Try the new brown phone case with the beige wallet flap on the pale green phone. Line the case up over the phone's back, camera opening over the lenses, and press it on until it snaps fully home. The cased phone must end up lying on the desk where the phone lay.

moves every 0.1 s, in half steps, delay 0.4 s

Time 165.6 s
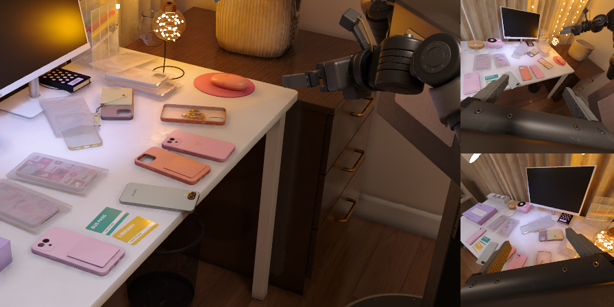C530 R491635689414548481476497597110e585617749 L541625549451543576584498555110e598631451

hold
R492506500499502499500
R477516503496508499500
R452534506493514496500
R428554508489522494500
R411566508486526495500
R405570511486530495500
R405572511486530495500e374612458
R407574510484530493500e393600452
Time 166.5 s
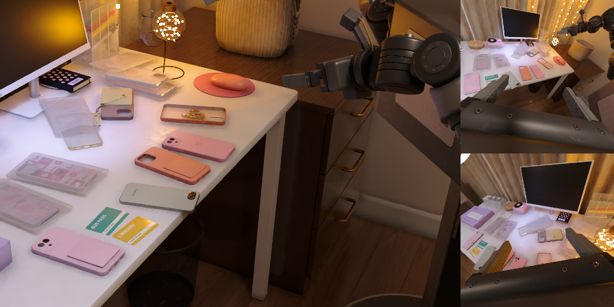C530 R483640690414550486485502599110e576620748 L541625549451543576584498555110e598631451

R404572510486530495500e412580447
R407570510487530493500e420568444
R407570510487530493500e429564444
R407570510486530495500
R405570511486530495500
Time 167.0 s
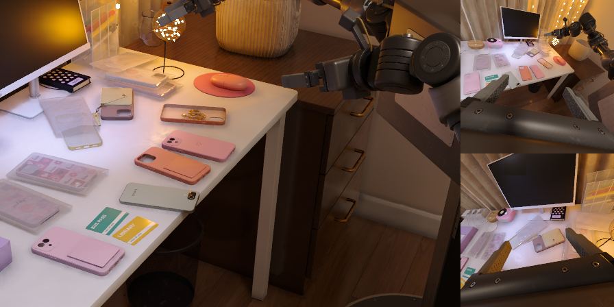C530 R460658693415553500510515598110e549643739 L541625549451543576584498555110e598631451

R405570511486530495500
R415566510486532492500
R425562508484534490500
R444552506484534487500
R465542505487534485500
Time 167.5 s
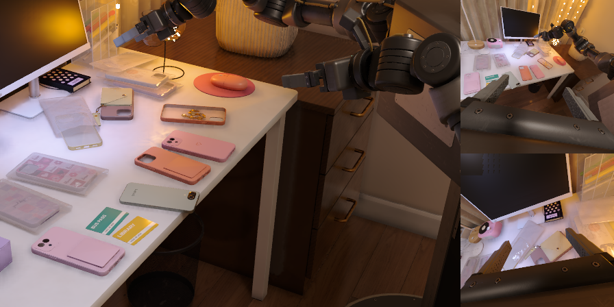C530 R439674695420559513532524592110e536654727 L541625549451543576584498555110e598631451

R482532504487534482500
R494526503487534482500
R501522501487532482500
R508518500488532480500
R514514500488532478500e462474435
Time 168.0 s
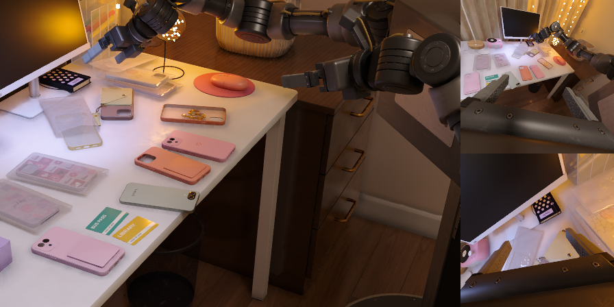C530 R424689697435571527562529573110e521660708 L541625549451543576584498555110e598631451

R516508498488530480500e469490437
R520512497487528479500e475502440
R523514500488530478500e480492447
R525516497490530476500e480472461
R524512495488530478500e484460471
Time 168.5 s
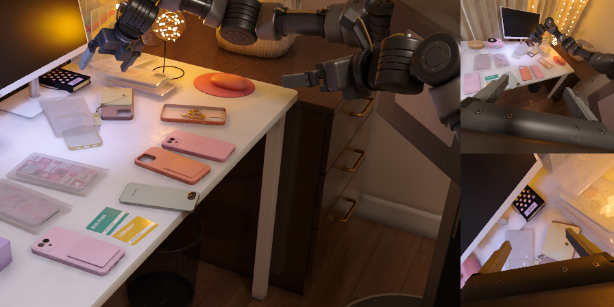C530 R426693697454583533581524553110e513655696 L541625549451543576584498555110e598631451

R524510495488530478500
R523508497488530478500
R520508497491528480500
R516506498493520487500
R510502498494512492500
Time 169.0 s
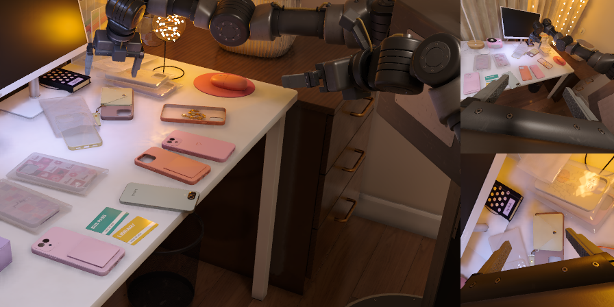C530 R431696696479593532595512529110e508651684 L541625549451543576584498555110e598631451

hold
hold
R500500500
hold
hold
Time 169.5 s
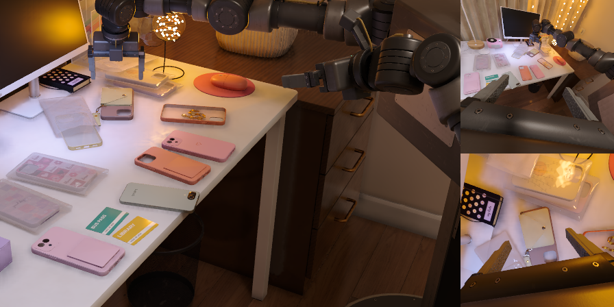C530 R435698696497596527599500511110e506642681 L541625549451543576584498555110e598631451

R500512500500500500495
R500530500
R497558500
R497576500500500500497
R499572499
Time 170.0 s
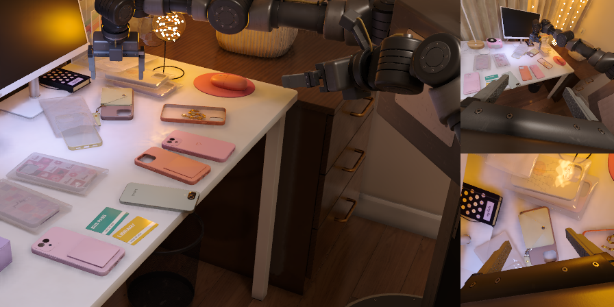C530 R435698696497596527599500511110e506642681 L541625549451543576584498555110e598631451

R500552500
R500532500
R500518500
hold
hold
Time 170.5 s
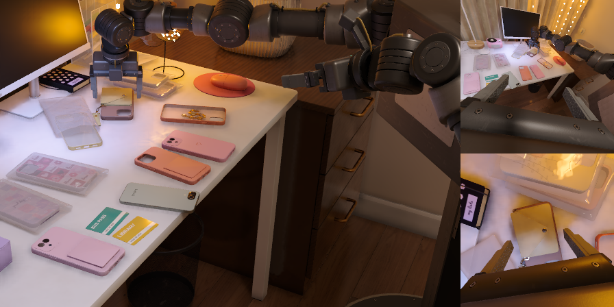C530 R435712696498596527599500511102e507650681 L540625549451543576584498555110e598631451

R500500500
R500500500500500500495
hold
hold
R500500500500500500495
hold
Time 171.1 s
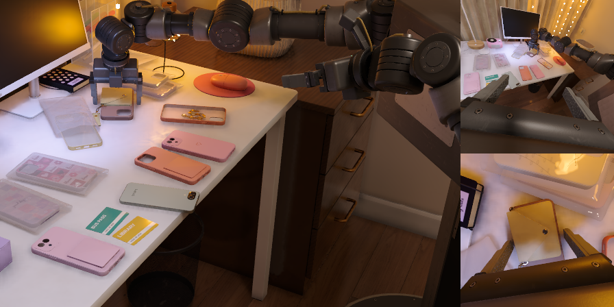C530 R435716696497596527599500511102e507653680 L541625549451543576584498555110e598631451

R501498499500500500495
hold
R500500500500500500495
hold
R500500500500500500495
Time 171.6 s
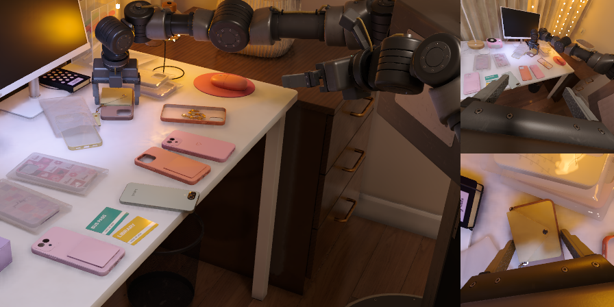C530 R435716696497596527599500511087e507653680 L541625549451543576584498555110e598631451

hold
hold
hold
hold
R501496501494504500500
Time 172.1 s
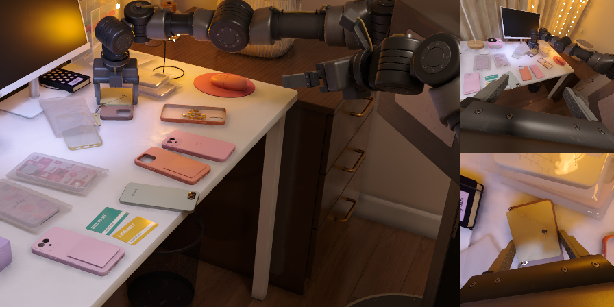C530 R435716695497596527599500511084e507653680 L541625549451543576584498555110e598631451

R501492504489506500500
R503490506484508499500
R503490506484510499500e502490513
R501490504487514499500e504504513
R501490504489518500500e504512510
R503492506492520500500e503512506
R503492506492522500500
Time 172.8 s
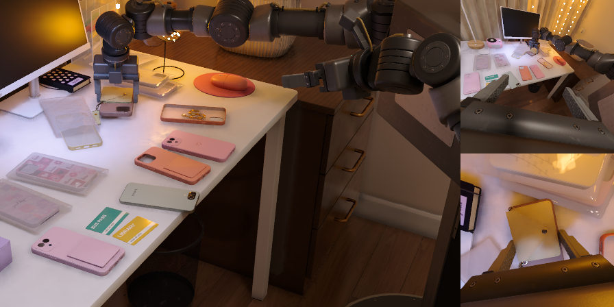C530 R435714696499598520600500507084e507651682 L541625549451543576584498555110e598631451

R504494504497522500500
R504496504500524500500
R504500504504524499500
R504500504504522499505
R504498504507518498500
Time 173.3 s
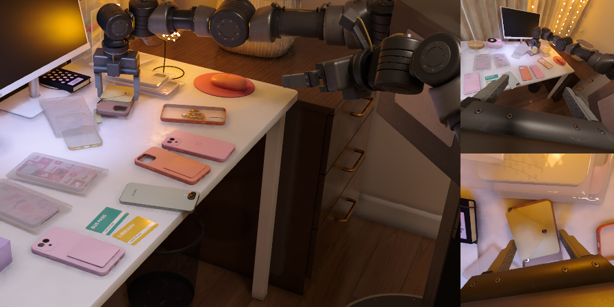C530 R435712697501599511600500491085e508652684 L541625549451543576584498555110e598631451

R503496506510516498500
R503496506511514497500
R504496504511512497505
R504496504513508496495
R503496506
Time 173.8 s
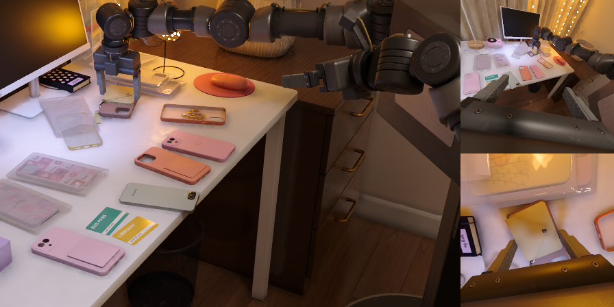C530 R436712698504599514596500473086e508652683 L541625549451543576584498555110e598631451

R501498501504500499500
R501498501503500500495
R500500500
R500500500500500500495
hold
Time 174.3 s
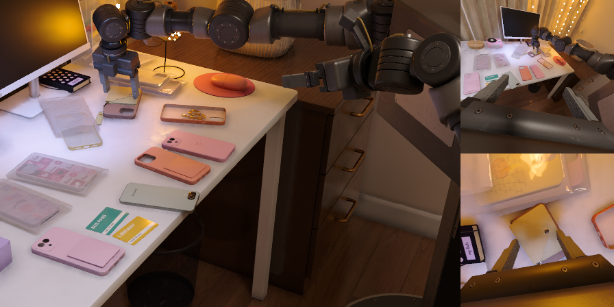C530 R437711700508597522594500466075e507652681 L541625549451543576584498555110e598631451

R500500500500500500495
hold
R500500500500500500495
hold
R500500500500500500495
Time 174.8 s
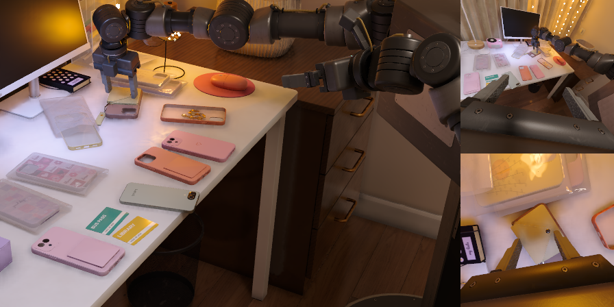C530 R437711700508597523594500466060e507652681 L541625549451543576584498555110e598631451

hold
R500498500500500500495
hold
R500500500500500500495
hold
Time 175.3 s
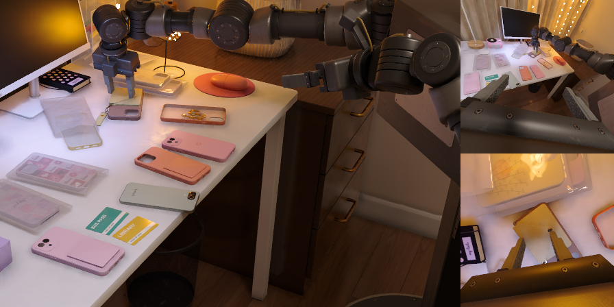C530 R437711700509597523594500466050e507652681 L541625549451543576584498555110e598631451

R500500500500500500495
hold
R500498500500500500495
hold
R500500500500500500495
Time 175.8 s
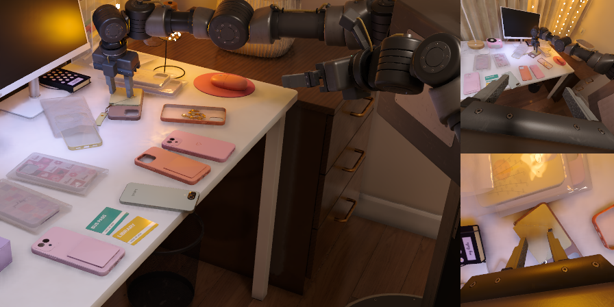C530 R437711700509597523594500466035e507652681 L541625549451543576584498555110e598631451

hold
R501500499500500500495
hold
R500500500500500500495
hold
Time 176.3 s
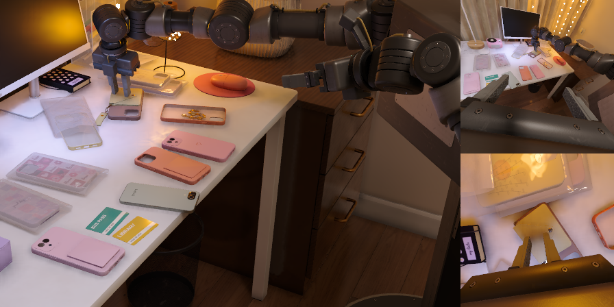C530 R437711700509597523594500465025e507652681 L541625549451543576584498555110e598631451

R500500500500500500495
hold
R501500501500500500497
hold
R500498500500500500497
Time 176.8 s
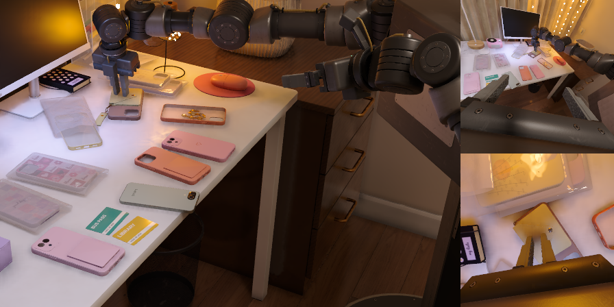C530 R437711700509597523594500465010e507652681 L541625549451543576584498555110e598631451

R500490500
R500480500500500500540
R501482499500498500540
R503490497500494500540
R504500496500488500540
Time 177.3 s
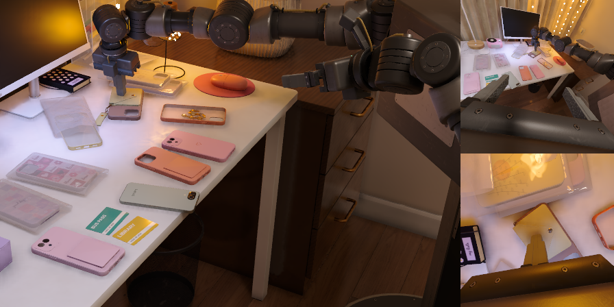C530 R437711700509597523594500466000e507652681 L541625549451543576584498555110e598631451

R506502497503484500540
R507502496503480500540
R508500494501478499540
R507502493500478500531
R507502493500478500500
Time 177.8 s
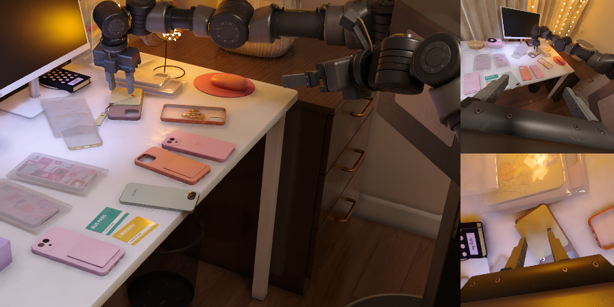C530 R438709699507597524596500471049e507652681 L541625549451543576584498555110e598631451

R506502494501478499500
R507502493501478499500
R507508493501478499500
R508514494500480500500
R504522496500486500500
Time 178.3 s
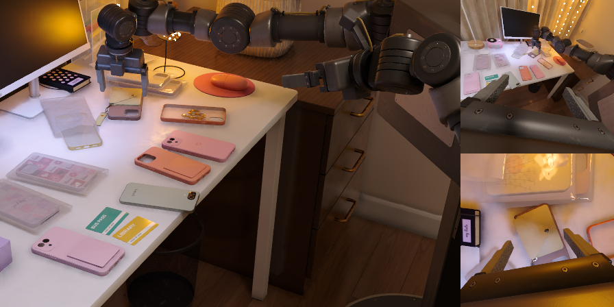C530 R439709698502596526599501489102e508655682 L541625549451543576584498555110e598631451

R501528499
R500526500
R500518500
hold
R501504499
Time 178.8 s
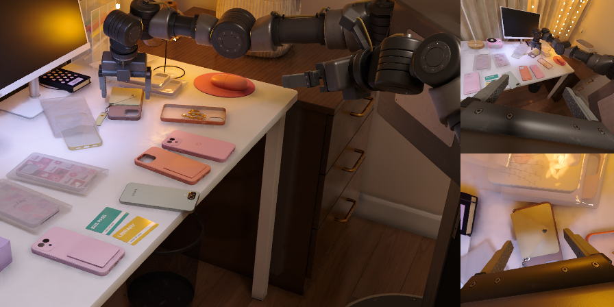C530 R440712696499596527600500505102e509659683 L541625549451543576584498555110e598631451

hold
R500500500500500500494
hold
hold
R500500500500500500494
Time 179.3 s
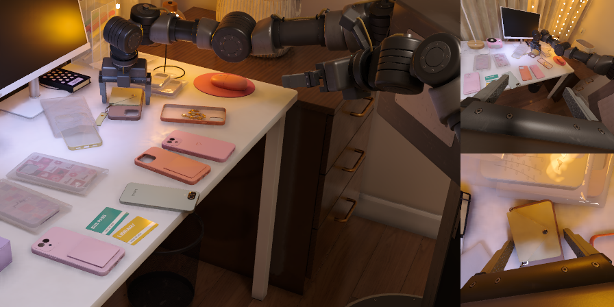C530 R441716696499596527600500505102e510661683 L541625549451543576584498555110e598631451

hold
R500500500500500500494
hold
R500500500500500500494
hold
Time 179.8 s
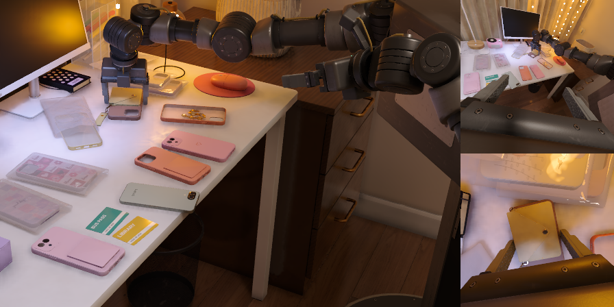C530 R440716696499596527600500505090e510661683 L541625549451543576584498555110e598631451

R500500500500500500494
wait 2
R499496501494504500500
R499494501492508500500
R497492503489510500500
R496490504489510500500
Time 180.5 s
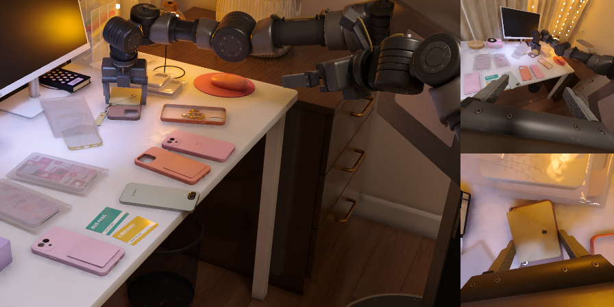C530 R440716696499596527600500505084e510661683 L541625549451543576584498555110e598631451

R494490506489512500500
R493490507490516502500
R493492507493518502500
R492492506493518502500
R494494506497516500500
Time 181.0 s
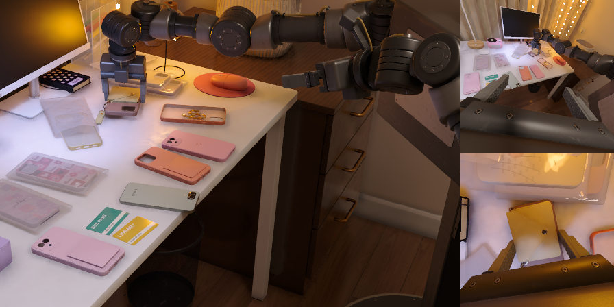C530 R440714697501598520600500498084e509658684 L541625549451543576584498555110e598631451

R494496506500516500500
R494496506503516500500
R494496506503514500500
R494496509510514498500
R496496510516514496500
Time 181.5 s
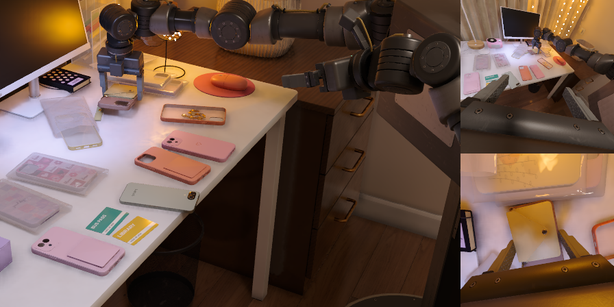C530 R438713699503599514599500483084e509654685 L541625549451543576584498555110e598631451

R499494510518510496500
R502490510517504494500
R503488508516500496500
R503488508516500496500
R503490508516500496500
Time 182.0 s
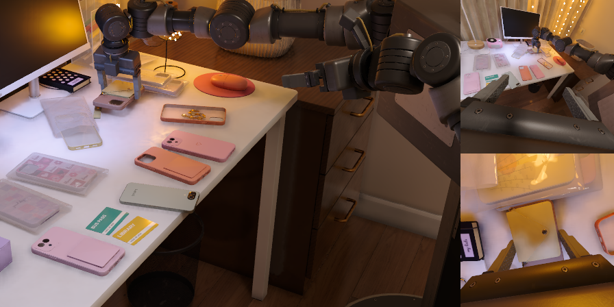C530 R437712701506598521596500471084e508653683 L541625549451543576584498555110e598631451

R503490508516500496500
R504490510516500496500
R506490511516500496500
R504490513517500494500
R503488511517500494500
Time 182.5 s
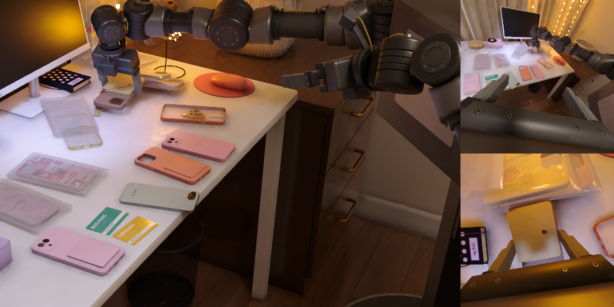C530 R437710703510594533596500470084e507652680 L541625549451543576584498555110e598631451

R500490497
R496492482
R493492473503500500500
R493492476
R496496484
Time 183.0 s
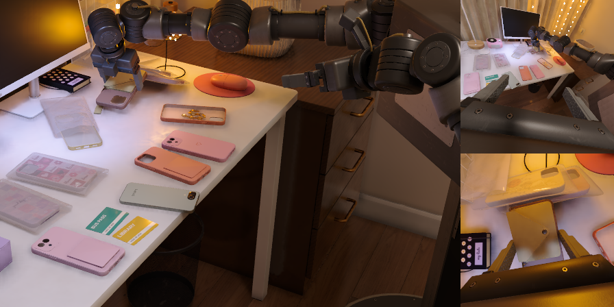C530 R438707705514588545595500470084e506651677 L541625549451543576584498555110e598631451

hold
hold
hold
hold
hold
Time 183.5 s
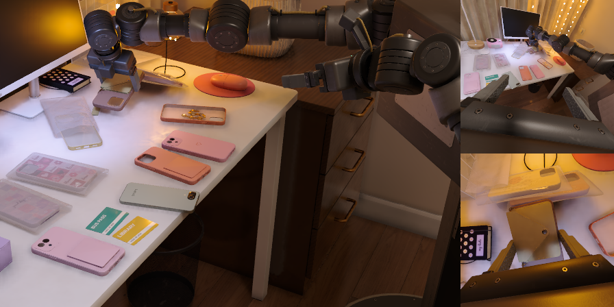C530 R437706701515587547595500470084e505650672 L541625549451543576584498555110e598631451

hold
Re504516507
Re504528504
R500500497499500504500
R500500497497498511500
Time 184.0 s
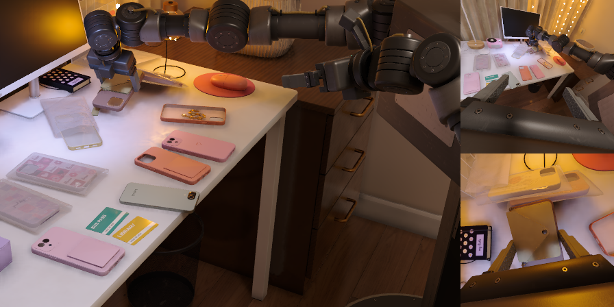C530 R437706701514587547595500470084e505650672 L541625549451543576584498555110e598631451

R501500501499496518500
R503498506499496521500
R503498503499496521500
R501498501499496521500
R503498500500496520500
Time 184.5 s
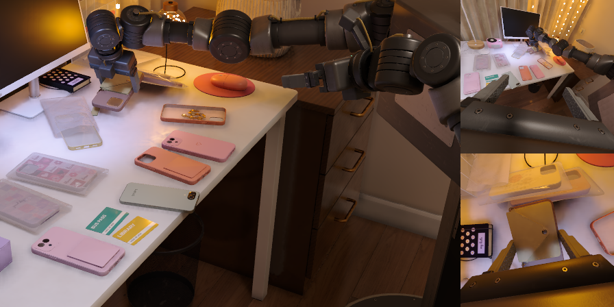C530 R436706700510588546596505471084e507658675 L541625549451543576584498555110e598631451

R503496500502496521500
R503496500502496524500
R503496500502496524500
R503496500502498524500
R503496500502498524500
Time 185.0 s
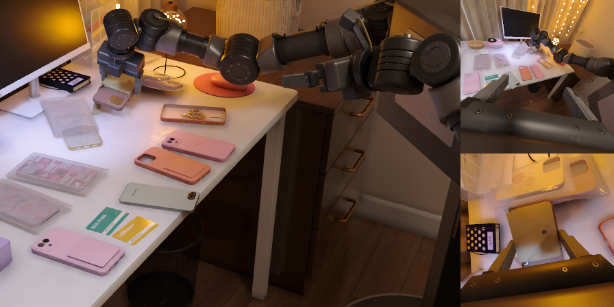C530 R437706701492589546594522475084e514675681 L541625549451543576584498555110e598631451

R503496500503498523500
R503496500505496521500
R503496497504496518500
R503494497504498518500
R503494497503498520500
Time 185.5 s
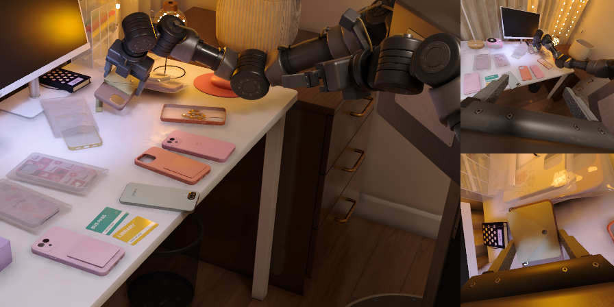C530 R438705700472584546588541478084e522686685 L541625549451543576584498555110e598631451

R503494497505498521500
R501494496504498516500
R500492492504498510500
R498490487504500507500
R496490484504500504500
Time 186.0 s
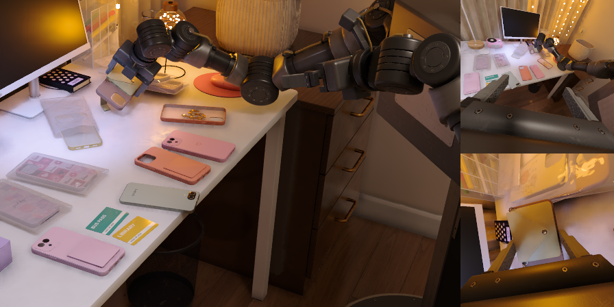C530 R438704700458577548580556481084e528692690 L541625549451543576584498555110e598631451

R497490489503500503500
hold
hold
R500500500
hold
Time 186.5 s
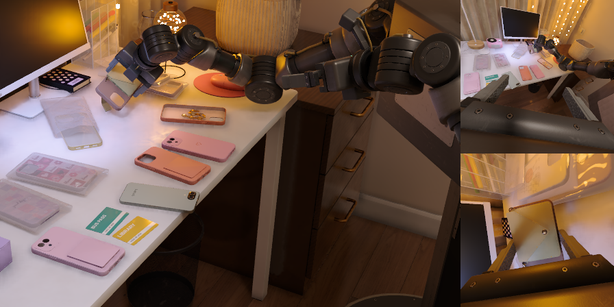C530 R438702697452571551576563484084e530693693 L541625549451543576584498555110e598631451

hold
R500498500
R499498499501498501500
R497494492504494501500
R494492480506488503500
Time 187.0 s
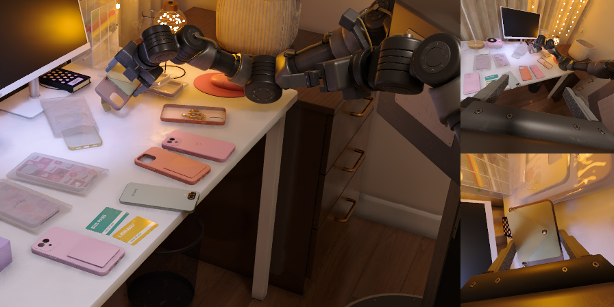C530 R438701697451571551576563484084e530693693 L541625549451543576584498555110e598631451

R490484462510476504500
R485480449513468504500 L500502500
R482476441516464504500 L497516503503498503500
R482478438517462505500 L492534506507494507500
R481478437517460505500 L483566509510490513500
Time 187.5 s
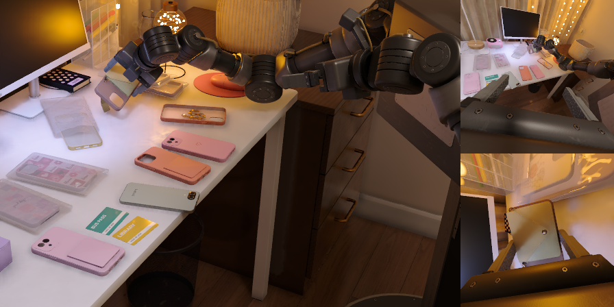C530 R437700694448569550576565490084e530693694 L541625549451543576584498555110e598631451

R482476438517462505500 L478588512513486518500
R482476438517462505500 L475604514517484520500
R482476435516462507500 L473608516519484521500
R484478437516460507500 L475610517519484521500
R484478437516460504500 L475608517517484522500
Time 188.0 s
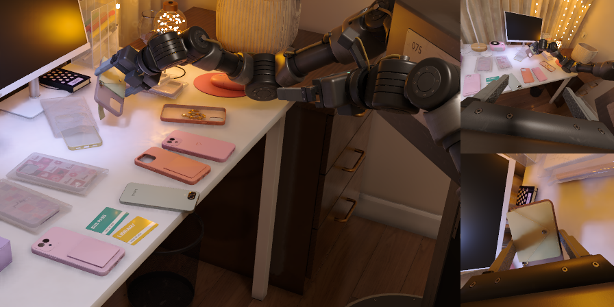C530 R433695680431560540571566523084e530692694 L538634550445536575581500558110e599638451

R485478438516462504500 L475608517517484522500
R485478435516462504500 L475608514519484521500
R486478434517462505500 L475610514519482521500
R489478434517462505500 L476608516519482521500e592638606
R495480431517462503500 L475610517517482522500e583614609
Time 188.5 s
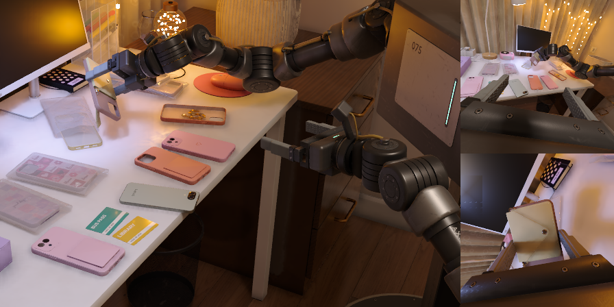C530 R428690664418552523555564554084e528688696 L532660555431514571572505569110e606675456

R502482424516462498500 L473608516516484521460e569592609
R517488414517462491500 L469606517516484521460e552574610
R530490409518466487500e474508424 L468600519516484521460e532556601
R534496427514478486500 L473576516513486515460e514536575
R529500450508488489500 L482550510507492510460e502522549
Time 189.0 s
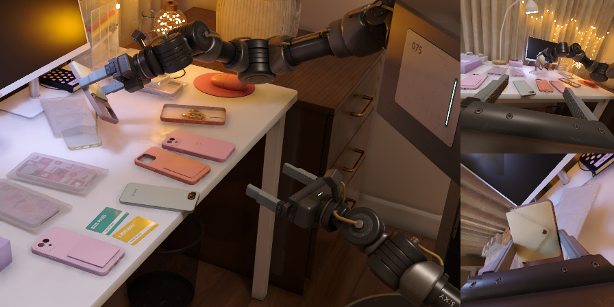C530 R426685647412547503532555577084e524682696 L525686558421490561561505579110e627712479

R525502466506494489500 L486532506504494507460e498514534
R525494460506494491500e467454479 L486530509506496506460
R524496462506494491500e456398525 L486530509506496506460
R524500473507496490500e455364554 L487530507506496506472
R532510473505496486500e462360539 L486536509506494506500
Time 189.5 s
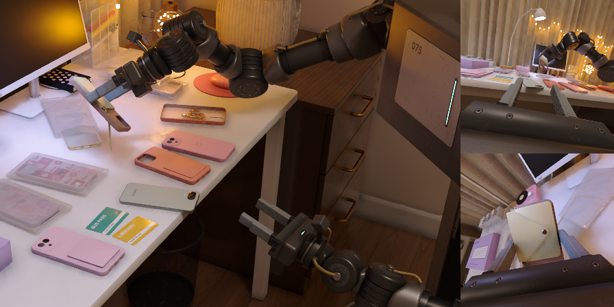C530 R432683630418556490519544588084e519684681 L519706562418474551552504585050e634725500

R539508466505496483500e468360507 L480542512507494507500
R545508457508494480500e472368486 L476548510507492510500
R546506453510494479500e477384464 L476548510507492510500
R559508437511492474500e481384442 L479544513509492508500e472506540
R574510421514490472500e485382415 L480540512507494507500e469502529
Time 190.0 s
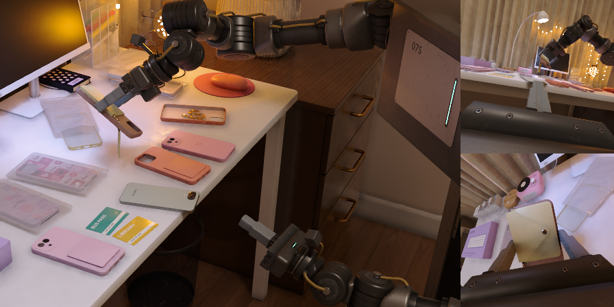C530 R439684621423563490519538591084e510662683 L515714564418467546548502588000e633728508

R585506410517488469500e492392397 L489522506
R589508408518488467500e501404390 L496512501
R589508408518488464500e510418384
R589508408517488466500e520424382
R588510407517486466500e528434379
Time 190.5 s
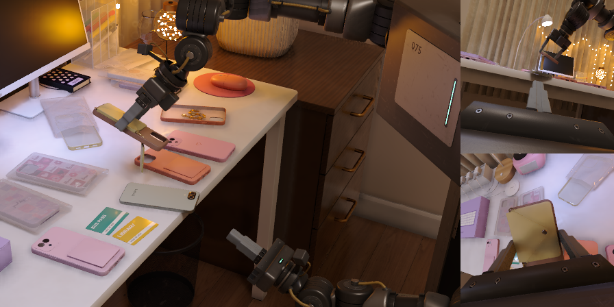C530 R453686606437577491519526595084e504632673 L510725567418458539543500590000e626729518

R587514408517488466500e537442379
R568536430515492473500e534468391
R545564457514500480500e526498411
R515586490511504491500e512524439
R493588510508506497500e501538465
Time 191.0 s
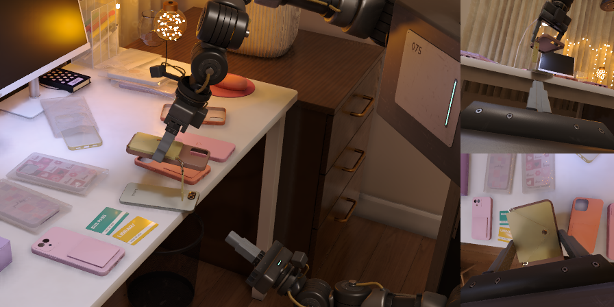C530 R475688584462593499513506599084e507612645 L510725567418458539543500590000e625729519

R479572521506506503500e494540483
R473550522504504501500
R476528519503502503500
R482516513
R490506507501500501500
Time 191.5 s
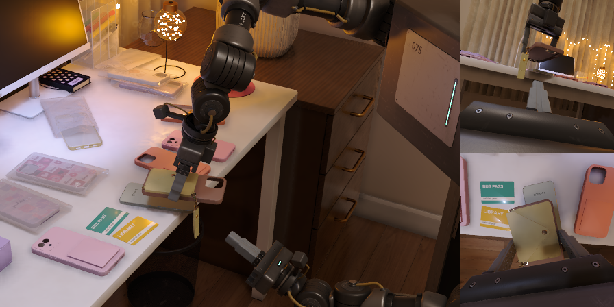C530 R481705577473596510514494599084e513612624 L510725567418458539543500590000e625729519

hold
R500500500
hold
hold
hold
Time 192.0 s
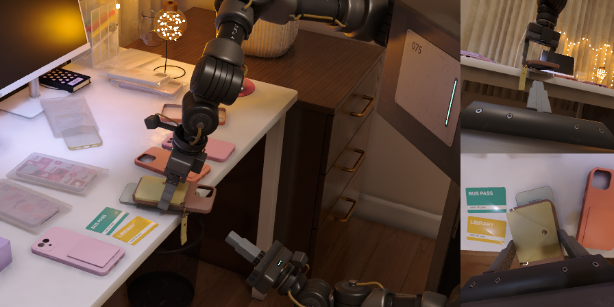C530 R477711581472595512516492598084e511617624 L510725567418458539543500590000e625729519

R493504504501500501500
R485508507501502501500
R480510509501502501500
R479508507
R480506509
R479502510
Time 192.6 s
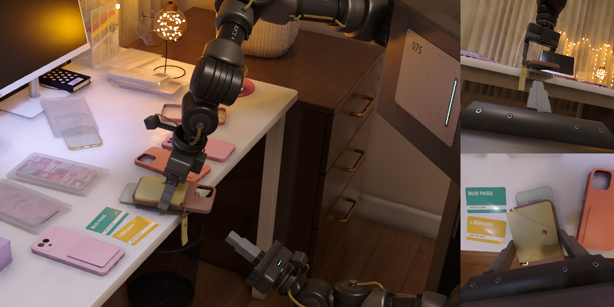C530 R476711581472595512516492598084e511617624 L510725567418458539543500590000e625729519

R480500509
R483500509
R489500509
R490500510
R493502507500500497500
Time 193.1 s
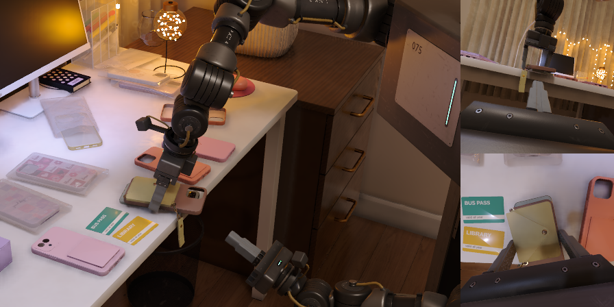C530 R471713583471595513517491598084e511619624 L510725567418458539543500590000e625729519

R497506506498500493500
R500508503496500493500
R500506503491500497500
R501504501490500502500
R500504503490500502500
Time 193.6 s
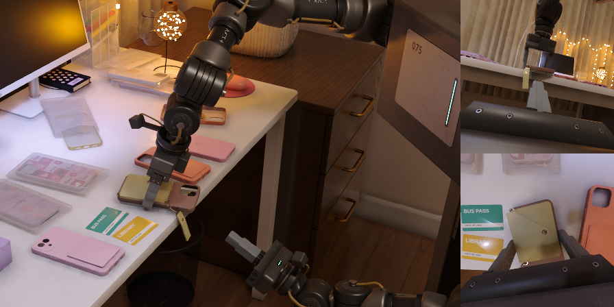C530 R468713585472595513517491598084e510620625 L510725567418458539543500590000e625729519

R500506500
R499508501
R500508500
R500508500
hold
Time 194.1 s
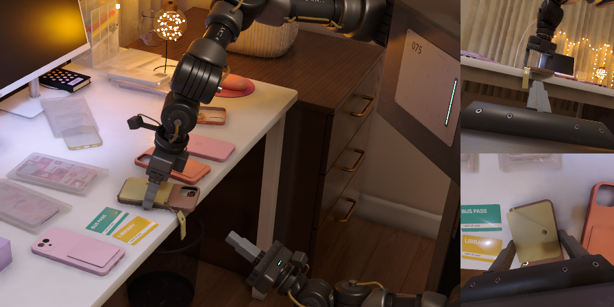C530 R468715586474596507516497599084e508621630 L510725567418458539543500590000e625729519

hold
hold
hold
hold
hold
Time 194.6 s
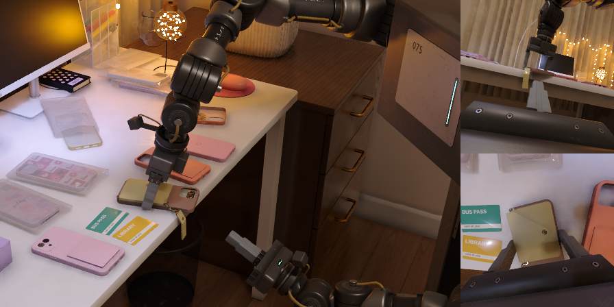C530 R468716586473596505516499599084e508621631 L510725567418458539543500590000e625729519

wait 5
R503504500501500499490 L484498504e483498500
R508502497 L470494510e465494502
R530500487 L451490522e448490513
R552500475 L440490528e434486522
R567500468 L433486532e427482526
R572500467 L434486531e430480529
R569500469 L449488523e448484528
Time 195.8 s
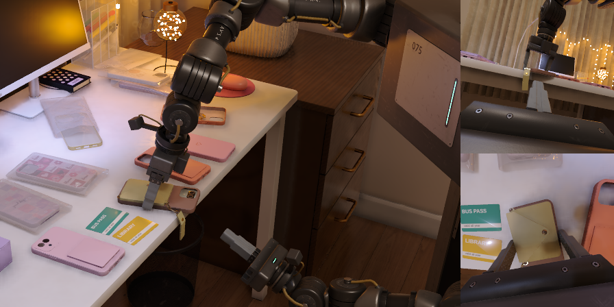C530 R469716585473596506517499599084e508621632 L506724568418458539543500590000e622728519

R565500471 L466492517e468490522
R552500478 L485496507e485494510
R535500484 Le494498503
R518502490
hold
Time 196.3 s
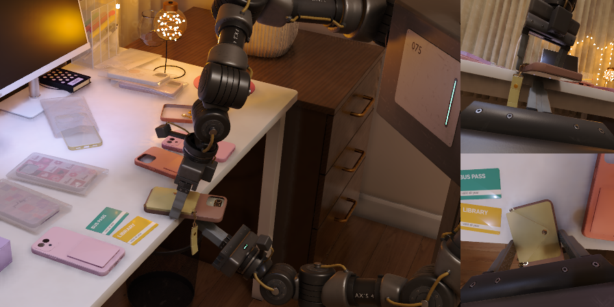C530 R484716578473596506517499599084e510620627 L491722575418458539543500590000e606724526

hold
hold
L500494500
L500486500
L500486500
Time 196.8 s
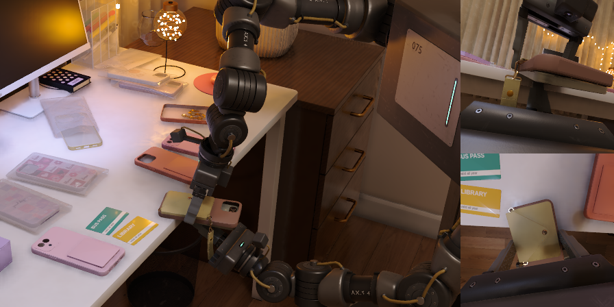C530 R491716575474596506516498599084e511620623 L490721576418458539543500590000e605724527

L500488500
L500492500
L500492500
hold
hold
hold
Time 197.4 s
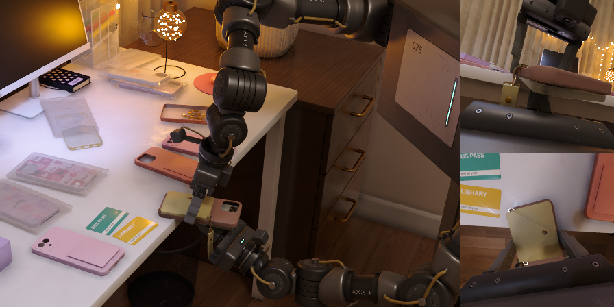C530 R490716575474596506516498599084e511620624 L490719576418458539543500590000e605724526

R501506501 L499492501
R501510501 L499488501
R501514501 L500484500
R501518501 L500482500
R501522501 L499478501
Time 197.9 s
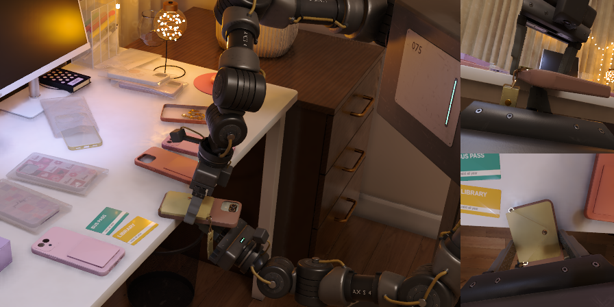C530 R490716575474596506516498599084e511620624 L490719576418458539543500590000e605724526

R503524503 L499476501
hold
hold
hold
R504518504 L497490503
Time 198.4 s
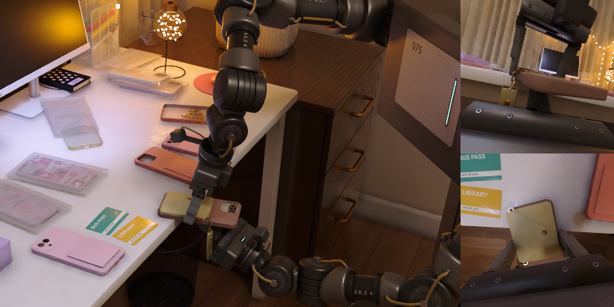C530 R490716575473596506517499599084e511620623 L490718576417460539543500590000e606724525

R504512504 L497504503
R501506504 L497516503
R500500503 L500528500
R492498506 L513532496
R482498510 L527526487
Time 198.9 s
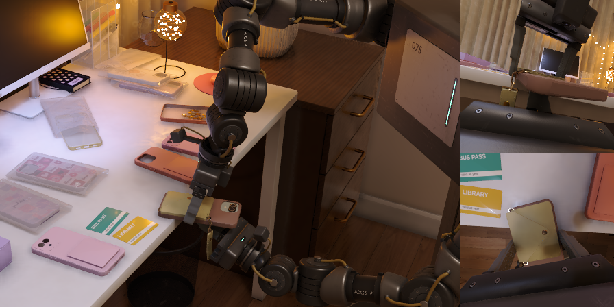C530 R490716575473596506517499599084e511620623 L490718576417460539543500590000e606724524

R465498516 L546520478
R451500522 L560522472
R441500526 L569524469
R437500528 L567522468
R437500528e496500513 L555518475
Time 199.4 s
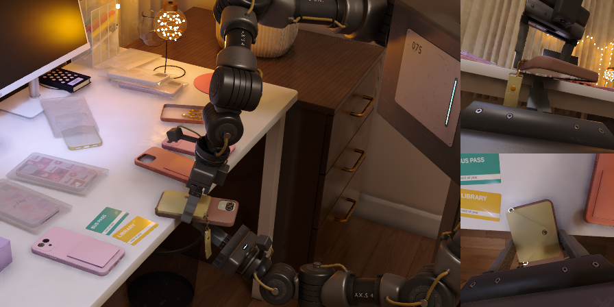C530 R488716576474596506516498599084e511620625 L493722574418458539543500590000e606724526

R441500526 L538510484
R454500522 L518504493
R469500515
R485494507
R494490503
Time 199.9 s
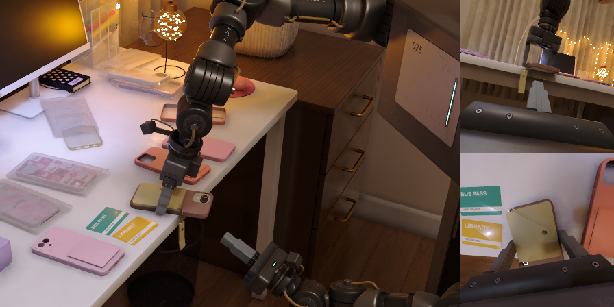C530 R474716582475597506516499599084e509621629 L508727568418458539543500590000e620728518

R499490499
R500494500 L500500500
hold
hold
hold
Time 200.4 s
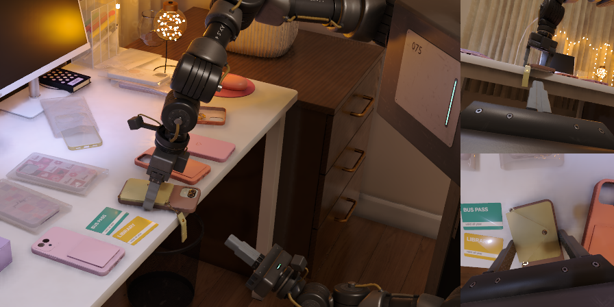C530 R468715585474596506516498599084e508621631 L509728567418458539543500590000e623728517

hold
hold
hold
hold
hold
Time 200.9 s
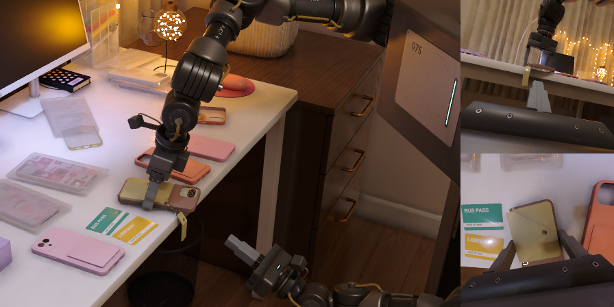C530 R468714585474596506517498599084e508620631 L509728567418458539543500590000e622728517

hold
hold
hold
hold
hold
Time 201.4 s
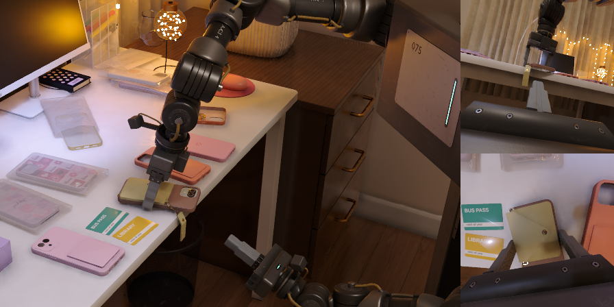C530 R468714585474596506516498599084e508620631 L509728567418458539543500590000e622728517

hold
R500504500
R500508500
R500508500
hold
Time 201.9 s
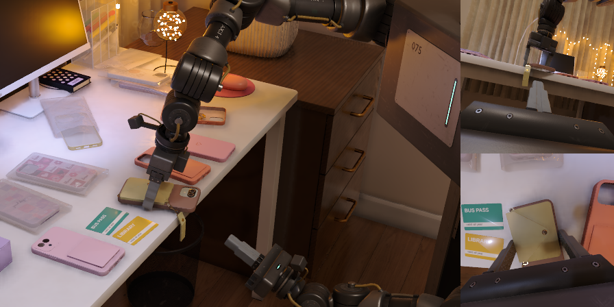C530 R468714585474596506516498599084e508620631 L509728567418458539543500590000e622728517

hold
hold
R499502501501502501520
hold
hold
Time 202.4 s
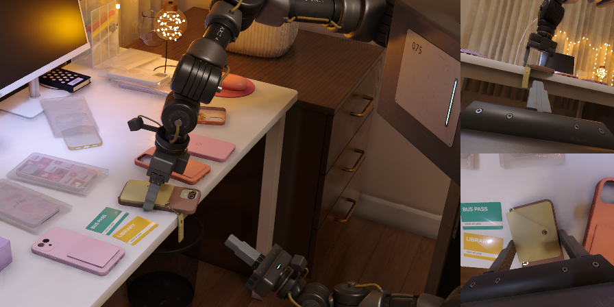C530 R469716585475597505516499599084e508621631 L509728567418458539543500590000e622728517

hold
R500492500
R500478500
R503452500
R510424498
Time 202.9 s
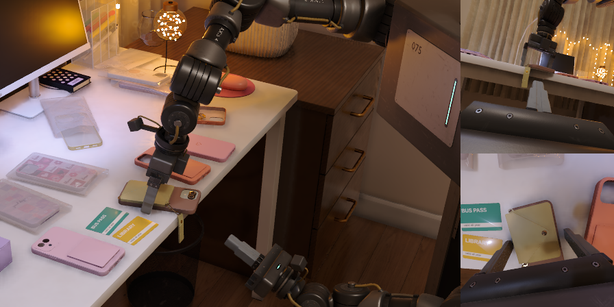C530 R468716585474597506517499599104e508621631 L509728567418458539543500590000e622728517

R517404497
R521398495
R518408496
R514432497e518448501
R508460497e513468498
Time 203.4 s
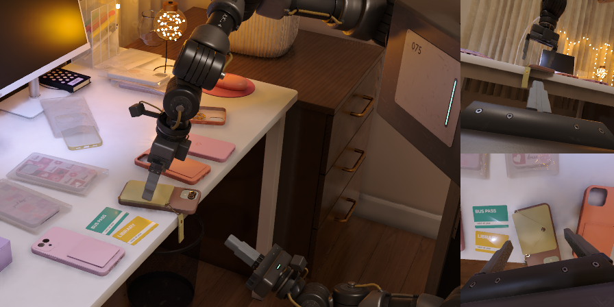C530 R469705585474596506517499599104e509616632 L509728567418458539543500590000e622728517

R504484499
R500496500
hold
hold
hold
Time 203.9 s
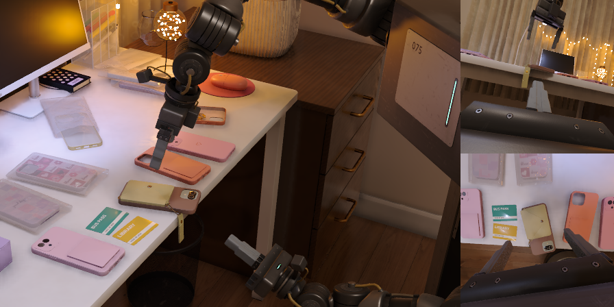C530 R473688584474596506517499599104e513602633 L509727567418458539543500590000e622728517

hold
hold
hold
hold
hold
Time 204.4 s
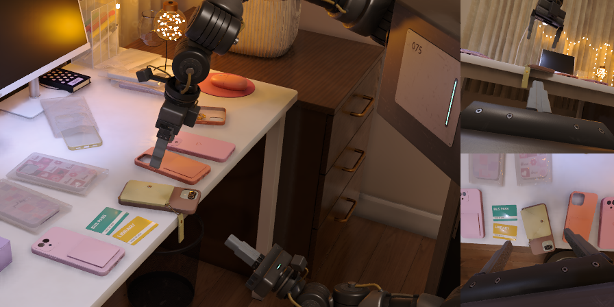C530 R473687584474596506517498599104e513602633 L509728567418458539543500590000e622728517

hold
hold
hold
hold
hold
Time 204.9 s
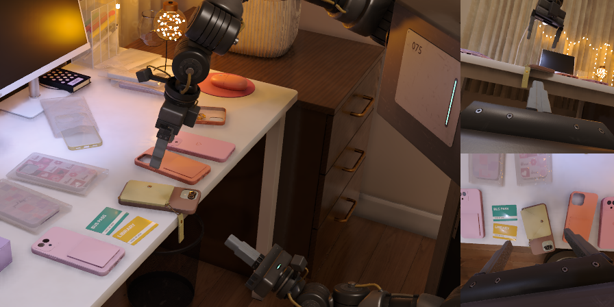C530 R473688584474596506517498599104e513602633 L509728567418458539543500590000e622728517

done
